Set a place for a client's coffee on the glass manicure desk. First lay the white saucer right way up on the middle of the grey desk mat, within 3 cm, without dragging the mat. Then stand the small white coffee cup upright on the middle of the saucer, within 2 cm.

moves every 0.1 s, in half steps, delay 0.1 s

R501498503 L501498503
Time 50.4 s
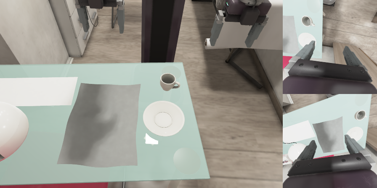C550 R474582378500600499600500495094e478477429 L567587370500600499600500495094e572479419

R504506501496504499500
R510516499488512500500
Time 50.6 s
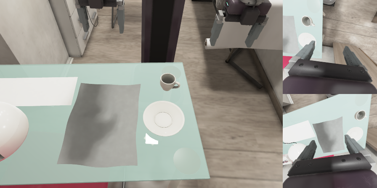C550 R474582378500600499600500494094e478477429 L567587370500600499600500495094e572479419

R518532495477522499500
R525548490465530499493
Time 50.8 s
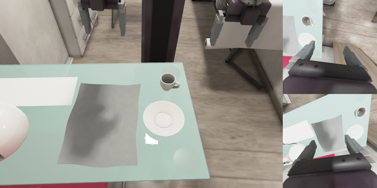C550 R475585377500600493599499488094e479477430 L567587370500600499600500495094e572479419

R530554491461534494500
R533556490459536490487
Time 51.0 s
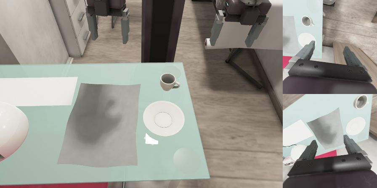C550 R478591376499598479597496476087e481479430 L567587370500600499600500495094e572479419

R531556489458536487500
R534556489457534481486e518550480
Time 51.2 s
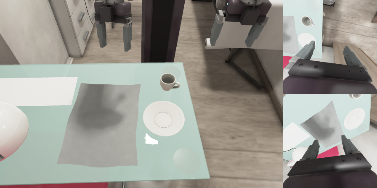C550 R482598374499594465593487465074e482482430 L567587370500600499600500495094e572479419

R535554487459532478500e518562473
R537554488460528474487e516574475 Le500502500
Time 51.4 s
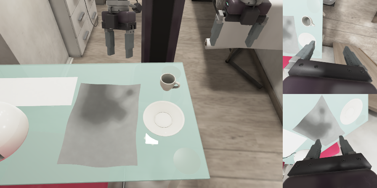C550 R485604373500587451586475456060e484487428 L567587370500600499600500495094e572479419

R535556487459522468500
R537556488459514464486
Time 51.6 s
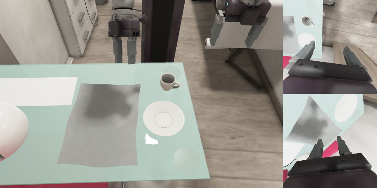C550 R489610371503579438578459452047e486495425 L567587370500600499600500495094e572480419

R538556489463506459500
R538552489465500455489
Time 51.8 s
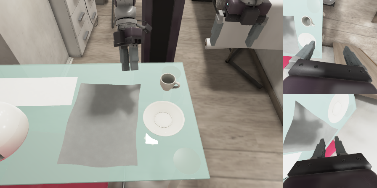C550 R493617369511568427569442456033e487506422 L567587370500600499600500495094e572479419

R538554489470498451500
R538554486478494450500
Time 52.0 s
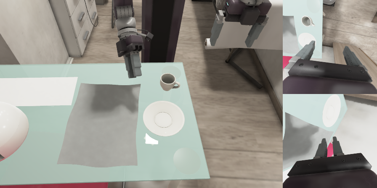C550 R498623368521556420557426464022e486519421 L567587370500600499600500495094e572479419

R538562486493492450500
R539568488506490451500
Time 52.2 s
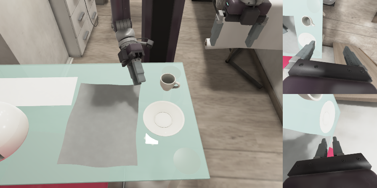C550 R502629366533545417543415471022e483531420 L567587370500600499600500495094e572479419

R532558488511490462500
R521544490511494476497
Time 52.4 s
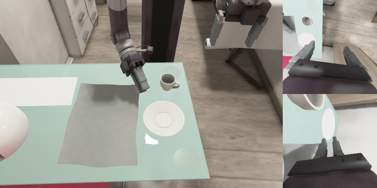C550 R506637364543541420529409469022e481542420 L567587370500600499600500495094e572479419

R510526492507496490497
R504510498502498497500
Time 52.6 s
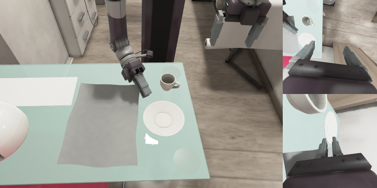C550 R508641363548541422522409466019e481549420 L567587370500600499600500495094e572479419

R502502501501500498500
hold
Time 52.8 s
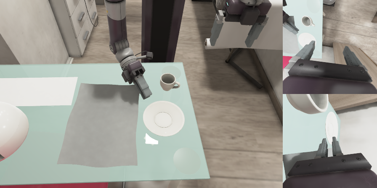C550 R508642362549540423522409466019e480551420 L567587370500600499600500495094e572479419

hold
R500498500
hold
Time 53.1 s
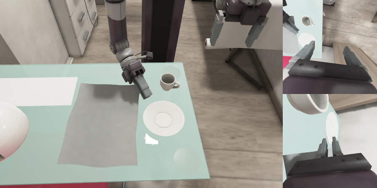C550 R508642362549541423522409466019e481551420 L567587370500600499600500495094e572479419

hold
R501496503
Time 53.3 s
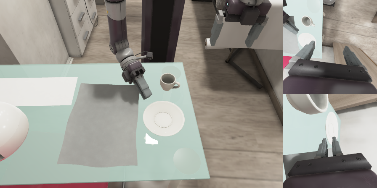C550 R508642362549541423522409466019e481551420 L567587370500600499600500495094e572479419

hold
hold
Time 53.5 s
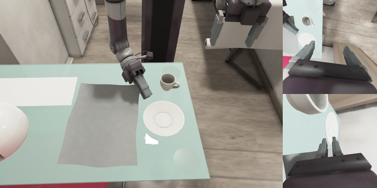C550 R509642362549541423522409466019e481550420 L567587370500600499600500495094e572479419

hold
R504502498
R509508494
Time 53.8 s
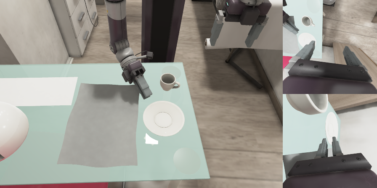C550 R509642362549541423522409466019e481550420 L567587370500600499600500495094e572479419

R516512487
R520514480
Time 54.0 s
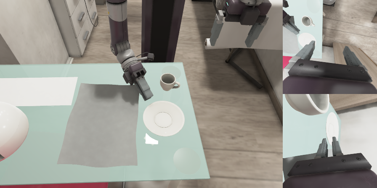C550 R510643361549541423522409466019e481552420 L567587370500600499600500495094e572479419

R523514477
R523510477
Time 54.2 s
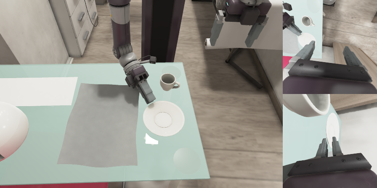C550 R512645358549541423522409466019e483554420 L567587370500600499600500495094e572479419

R518506480
R509502487
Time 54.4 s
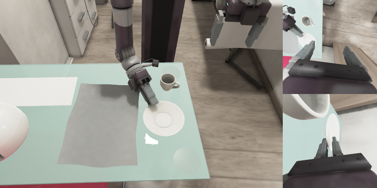C550 R515647355549541423522409466019e485556420 L567587370500600499600500495094e572479419

R503498495
hold
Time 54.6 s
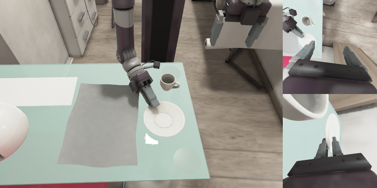C550 R516647354549541423522409466019e486557420 L567587370500600499600500495094e572479419

hold
R502498501500500500481
hold
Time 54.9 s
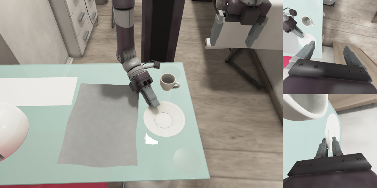C550 R516647354549541423522409466019e486557420 L567587370500600499600500495094e572479419

hold
hold
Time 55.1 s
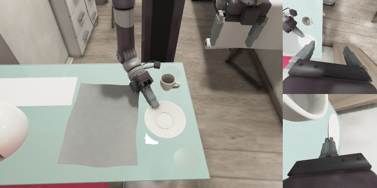C550 R516647354549541423522409465002e486557420 L567587370500600499600500495094e572479419

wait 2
R499490502
R499480502
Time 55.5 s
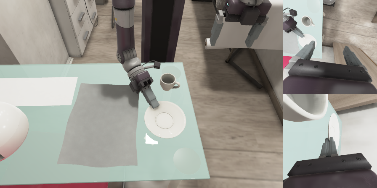C550 R516647354549541423522409465002e486557420 L567587370500600499600500495094e572479419

R500468500
R501462503
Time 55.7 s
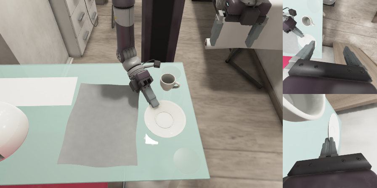C550 R516645354548541423522409465002e486555419 L567587370500600499600500495094e572479419

R502464501
R502476501
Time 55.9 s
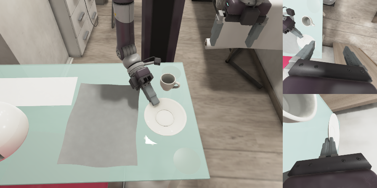C550 R516641354548541423522409465002e487551418 L567587370500600499600500495094e572479419

R500486500
hold
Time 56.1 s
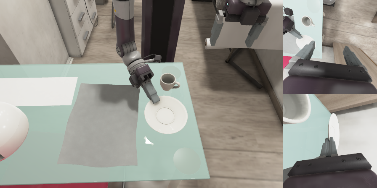C550 R516639354548541423522409465002e487548418 L567587370500600499600500495094e572479419

hold
hold
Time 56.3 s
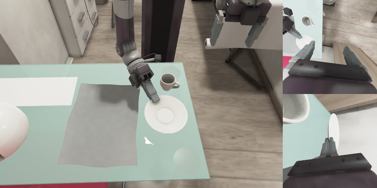C550 R516639354549541423522409465002e486548418 L567587370500600499600500495094e572479419

R482494502498504499500
R460492502498510499500
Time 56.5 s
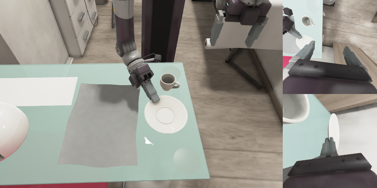C550 R515638354548541423522409465002e486548418 L567587370500600499600500495094e572479419

R435490505498516499500
R410492506498524499500
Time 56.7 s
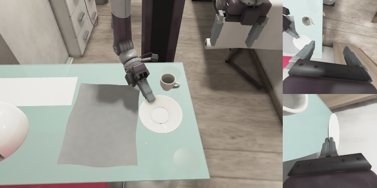C550 R510638354545541420520409464002e484547418 L567587370500600499600500495094e572479419

R397494507498528499500
R393498506500528500500
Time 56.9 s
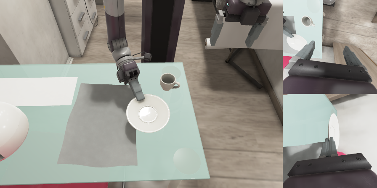C550 R499637355537541416516409463002e480546418 L567587370500600499600500495094e572479419

R396502506500528500500
R397506504497528501500
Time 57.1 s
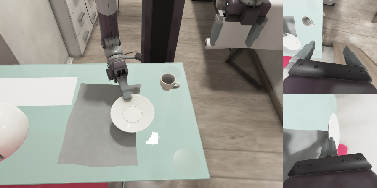C550 R487637356528541413512409461002e474546419 L567587370500600499600500495094e572479419

R403518506497526501500
R415526506500522500500
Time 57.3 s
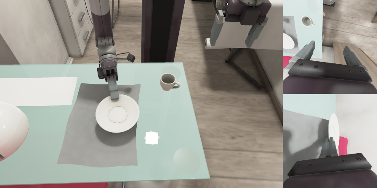C550 R476639356519540410508408461002e469547420 L567587370500600499600500495094e572479419

R442532508500516500500
R471532505499508502500
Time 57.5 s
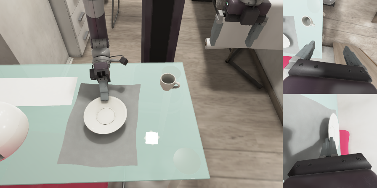C550 R467642357512541410505409460002e465550422 L567587370500600499600500495094e572479419

R489522502499504502500
R499510502
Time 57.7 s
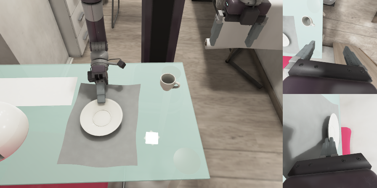C550 R465646357510541409504409460002e463554423 L567587370500600499600500495094e572479419

hold
R501500503
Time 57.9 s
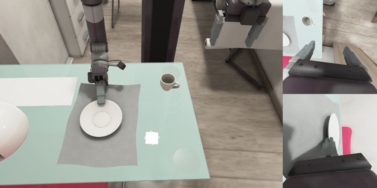C550 R465647357510541409504409460002e464555424 L567587370500600499600500495094e572479419

hold
hold
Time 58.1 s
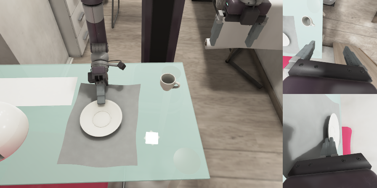C550 R465647357510540409504409460002e464556424 L567587370500600499600500495094e572479419

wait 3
R503498502
hold
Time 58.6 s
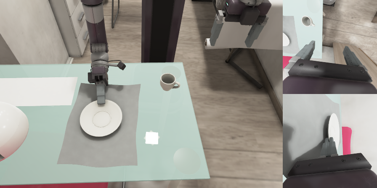C550 R465647357510540409504409460002e463556424 L567587370500600499600500495094e572479419

hold
hold
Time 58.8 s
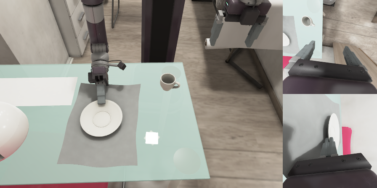C550 R465647357510540409504409460002e464556424 L567587370500600499600500495094e572479419

R501498503500500500512
hold
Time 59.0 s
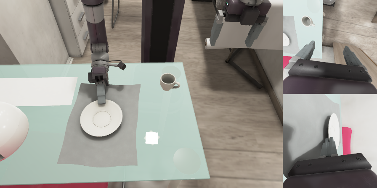C550 R465647357510540409504409460003e464556424 L567587370500600499600500495094e572479419

hold
hold
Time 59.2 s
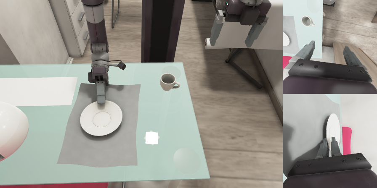C550 R465647357510540409504409460014e464556424 L567587370500600499600500495094e572479419

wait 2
R499494509
R498488521
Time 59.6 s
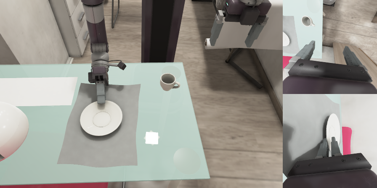C550 R465647358510541409504409460014e464556424 L567587370500600499600500495094e572479419

R499480535502498501500
R500474543503494507500
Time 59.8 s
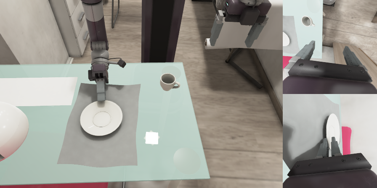C550 R465646360510541409505409459014e463555424 L567587370500600499600500495094e572479419

R511466541505486518500
R526460536507478526500
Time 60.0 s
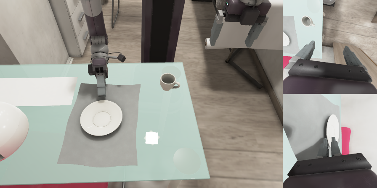C550 R465643365511543410509410458014e461550424 L567587370500600499600500495094e572479419

R537464531507470533500
R545472527506464538504
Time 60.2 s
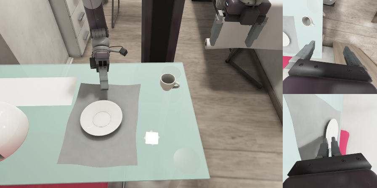C550 R468638369514547413523413457014e461544424 L567587370500600499600500495094e572480419

R551478524505462539500
R553482525505460537511
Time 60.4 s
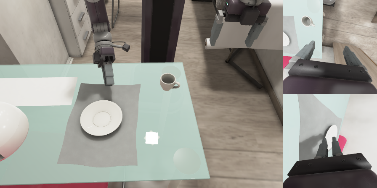C550 R474636372518552416542419459018e463538423 L567587370500600499600500495094e572480419

R556484525503458535500
R554486524501458534511
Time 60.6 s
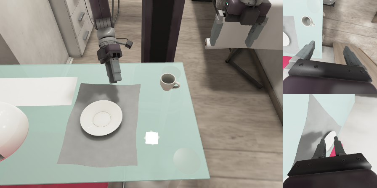C550 R479634374523556420558427465029e466533423 L567587370500600499600500495094e572480419

R554490524501458534500
R552492522500456533512
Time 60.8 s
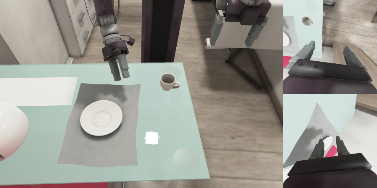C550 R485633377528560425573436476040e469530422 L567587370500600499600500495094e572480419

R552492522499456531500
R552494522499456531511
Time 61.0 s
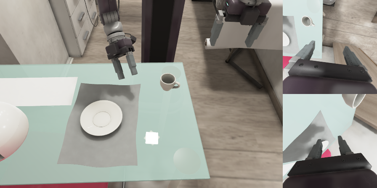C550 R491632379532563430583446489052e472527422 L567587370500600499600500495094e572480419

R553496521497456529500
R553496518496454528512
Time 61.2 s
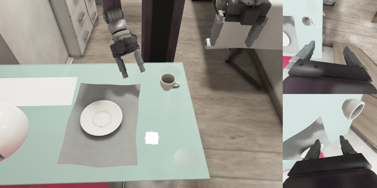C550 R497632381535567435590456503063e476524422 L567587370500600499600500495094e572480419

R553496518492454526500
R553496518487454523511
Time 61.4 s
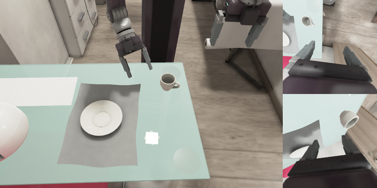C550 R503631383539570440592467520075e480522422 L567587370500600499600500495094e572480419

R553500518486454522500
R554500516484454521504
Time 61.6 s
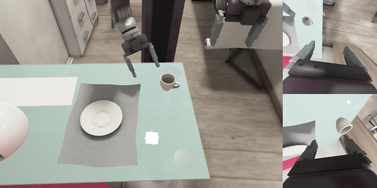C550 R509631385543571444589476538086e483521422 L567587370500600499600500495094e572480419

R552502512482454520500
R549506509482456517500
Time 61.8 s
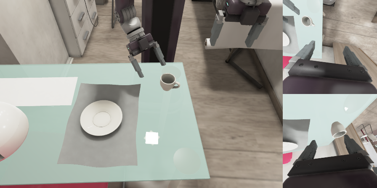C550 R515632386546571447583487555090e487521422 L567587370500600499600500495094e572480419

R537508505487468513500
R522506503492480509500
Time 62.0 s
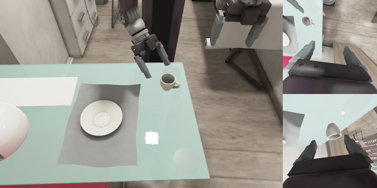C550 R520633387550571450574496568090e490523422 L567587370500600499600500495094e572480419

R511502502495490504500
R504500501497496501500
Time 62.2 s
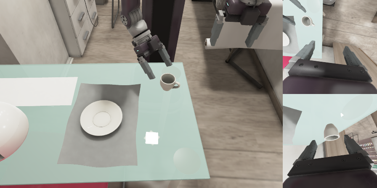C550 R522634387551571451569500572090e491523422 L567587370500600499600500495094e572480419

hold
hold
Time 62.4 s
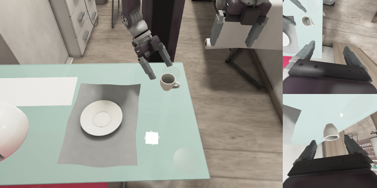C550 R523634387551571451568501573090e492524422 L567587370500600499600500495094e572479419

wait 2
R504504501
R509510497
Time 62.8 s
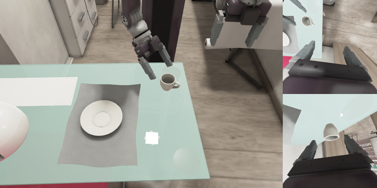C550 R523634386551571451569500573090e492524422 L567587370500600499600500495094e572480419

R517520492
R523526487500500500497
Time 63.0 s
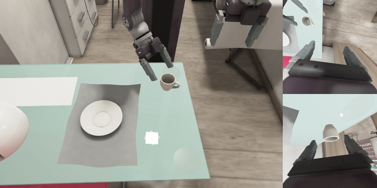C550 R524636386551571451569500573090e492525422 L567587370500600499600500495094e572480419

R524530485
R523528484
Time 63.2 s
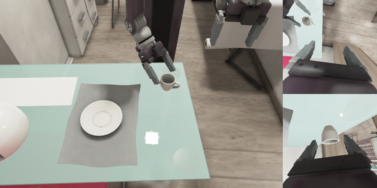C550 R527639384552571452568500573087e495529422 L567587370500600499600500495094e572479419

R516520487
R509512494
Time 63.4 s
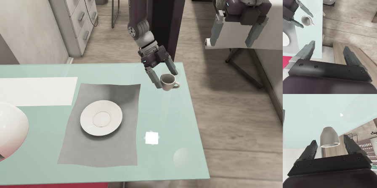C550 R529643382552571452568500573087e497532421 L567587370500600499600500495094e572479419

R504504498
hold
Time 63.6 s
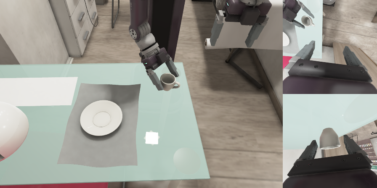C550 R530644381552571452568500573087e497534421 L567587370500600499600500495094e572479419

R499498502
R499498502500500500460
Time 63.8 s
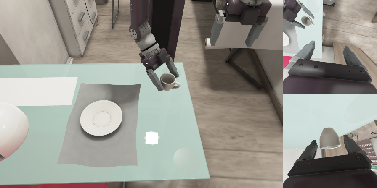C550 R530644381551571452568500573087e498534421 L567587370500600499600500495094e572479419

R499498502500500500460
R499498502500500500460
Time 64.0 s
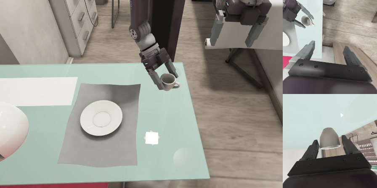C550 R530644381551571452568500573062e498534421 L567587370500600499600500495094e572479419

R501498503500500500490
R501498503500500500490
R499498502500500500490
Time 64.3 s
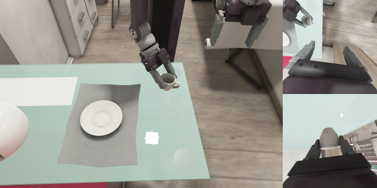C550 R530644381551571452569500573061e498534421 L567587370500600499600500495094e572479419

Re497502508
hold
hold
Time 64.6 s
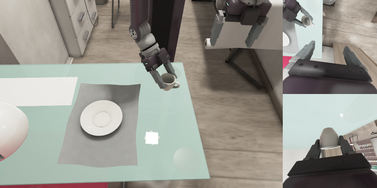C550 R530644381551571452568500573061e497535422 L567587370500600499600500495094e572479419

hold
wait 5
R499490502
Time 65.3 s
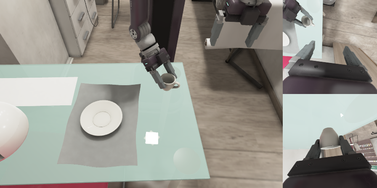C550 R530644381551571452569500573061e497535422 L567587370500600499600500495094e572479419

R499482502
R499470502
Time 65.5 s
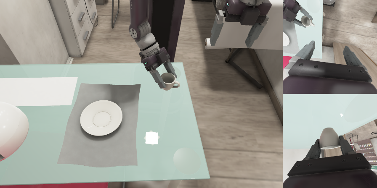C550 R530643381551571452569500573061e497534422 L567587370500600499600500495094e572479419

R499462502
R499468502
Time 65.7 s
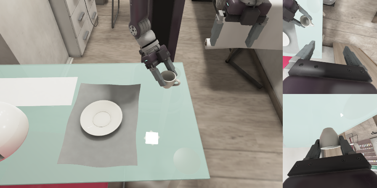C550 R530639381551571452569500573061e497531422 L567587370500600499600500495094e572479419

R501478503
R502488501
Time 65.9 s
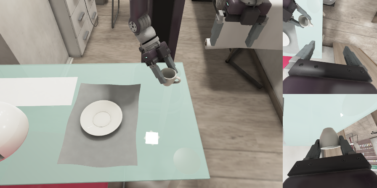C550 R530636381551571452569500573061e497527423 L567587370500600499600500495094e572479419

hold
hold
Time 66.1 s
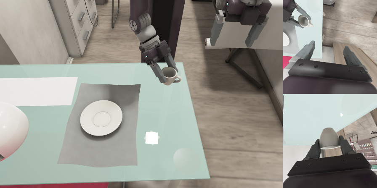C550 R530635381551571452569500573061e497526423 L567587370500600499600500495094e572479419

hold
R484494492498506499500
R467490478500516500500
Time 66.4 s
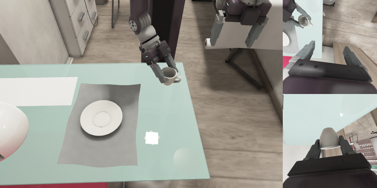C550 R530635381551571452569500573061e497526423 L567587370500600499600500495094e572479419

R445488464500526500500 L499498502
R427488452500534500500
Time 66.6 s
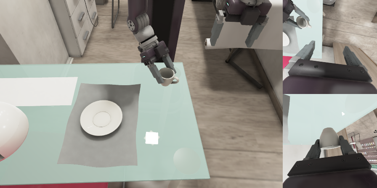C550 R526634379549571449573500569061e495526422 L567587370500600499600500495094e572479419

R415490444500540500500
R411494442499540502500
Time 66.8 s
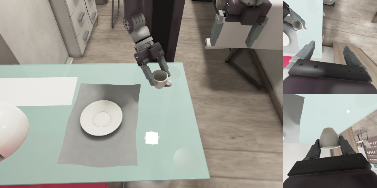C550 R519633373542571443580499559061e492525422 L567587370500600499600500495094e572480419

R410496443499540502500
R410496443499540502500
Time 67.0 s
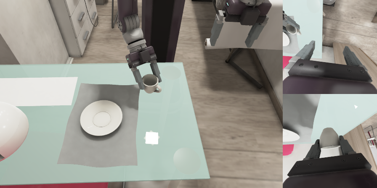C550 R509633367533571438588499547061e488525421 L567587370500600499600500495094e572480419

R412498444499538502500
R410498443499538502500
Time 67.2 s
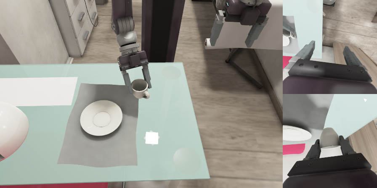C550 R499633360524571433594500533061e485526420 L567587370500600499600500495094e572479419

R412500444500536500500
R414502446500534500500
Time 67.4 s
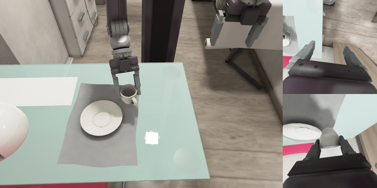C550 R489633354514571431598500519061e481527419 L567587370500600499600500495094e572479419

R414504448499534502500
R419506452499532502500
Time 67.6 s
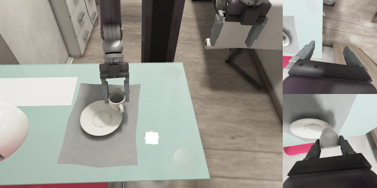C550 R479634348505571430600499507061e478529418 L567587370500600499600500495094e572479419

R443508467500524500500
R464508481500514500500
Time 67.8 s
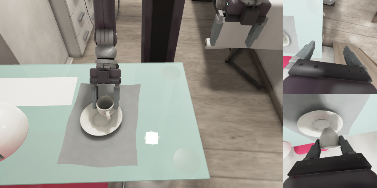C550 R470635342496571429600499495061e476533417 L567587370500600499600500495094e572479419

R482504491499508502500
R493498496
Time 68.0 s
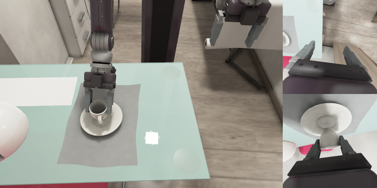C550 R465636340493571430599499489061e474535416 L567587370500600499600500495094e572479419

hold
hold
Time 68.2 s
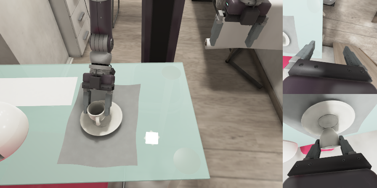C550 R464636339491571430599500487061e474536416 L567587370500600499600500495094e572479419

R501498503
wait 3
R503500507
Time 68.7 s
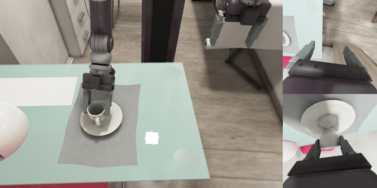C550 R464636339491571430599500487061e474536416 L567587370500600499600500495094e572479419

R505506511
R506514513
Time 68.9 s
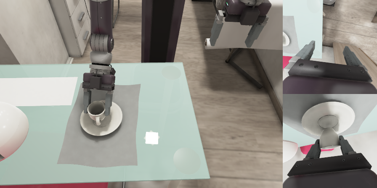C550 R465637340491571430599500487061e475536416 L567587370500600499600500495094e572479419

R506520513500498500500
R504520512
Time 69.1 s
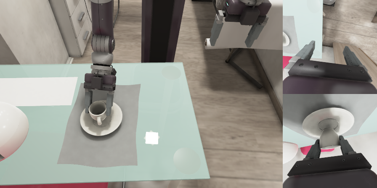C550 R465639341491571430599500487061e475537416 L567587370500600499600500495094e572479419

R502512508
R502506504
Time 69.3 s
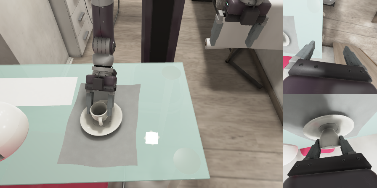C550 R466641342492571430599500488061e475539416 L567587370500600499600500495094e572479419

hold
hold
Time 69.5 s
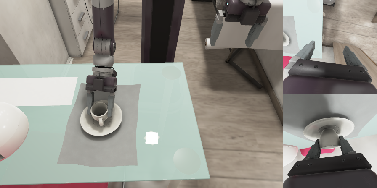C550 R466642342492571430599500488061e475540417 L567587370500600499600500495094e572479419

hold
R501498503500500500517
hold
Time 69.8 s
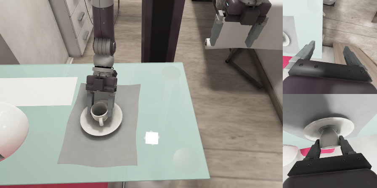C550 R466642342492571430599500488061e475540417 L567587370500600499600500495094e572479419

hold
hold
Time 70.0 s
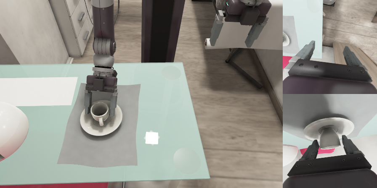C550 R466642342492571430599500488078e475540417 L567587370500600499600500495094e572479419

R501492506
R500482514
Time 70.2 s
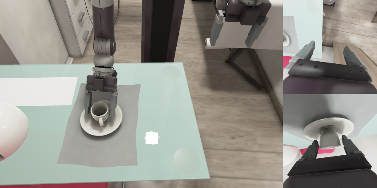C550 R466642342492571430599500488078e475540417 L567587370500600499600500495094e572479419

R502466526500500500505
R504450538
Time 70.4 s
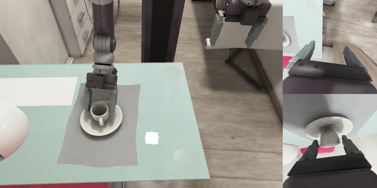C550 R466639344492571430599500488078e475538417 L567587370500600499600500495094e572479419

R505436544500500500506
R505426544
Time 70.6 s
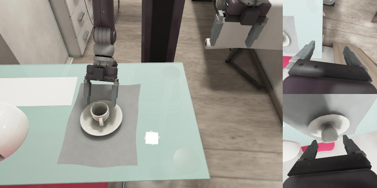C550 R466633349492571430599500488085e475531418 L567587370500600500600500495094e572479419

R505426539500500500503
R505426537
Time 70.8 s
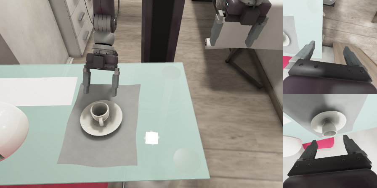C550 R467625353492571430599500488088e475522420 L567587370500600500600500495094e572479419

R503438528
R502454518
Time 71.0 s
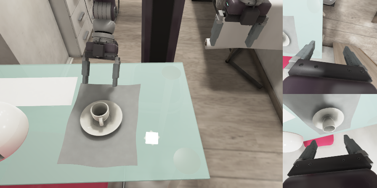C550 R468617357492570429599500488088e476513422 L567587370500600500600500495094e572480419

R501476510
R499490504
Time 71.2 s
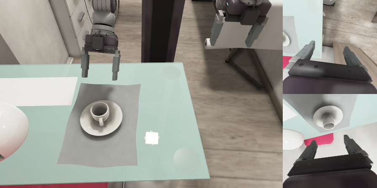C550 R468613359492570429599500488088e476508424 L567587370500600499600500495094e572480419

R501496503
hold
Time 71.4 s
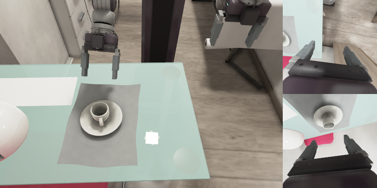C550 R468613359492571430599500488088e476507425 L567587370500600499600500495094e572480419

hold
hold
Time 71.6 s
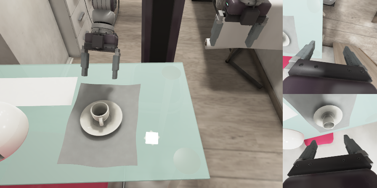C550 R468613359492571430599500488088e476507425 L567587370500600499600500495094e572480419

hold
hold
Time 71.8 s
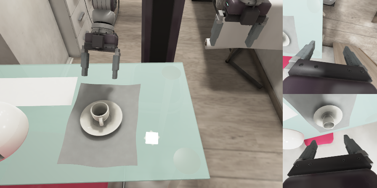C550 R468613359492571430599500488088e476507425 L567587370500600499600500495094e572480419

hold
hold
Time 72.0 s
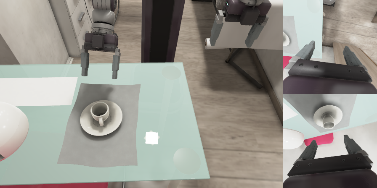C550 R468613359492571430599500488088e476507425 L567587370500600499600500495094e572480419

hold
hold
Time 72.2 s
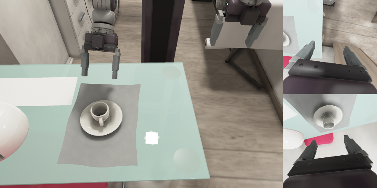C550 R468613359492571430599500488088e476507425 L567587370500600499600500495094e572480419

done
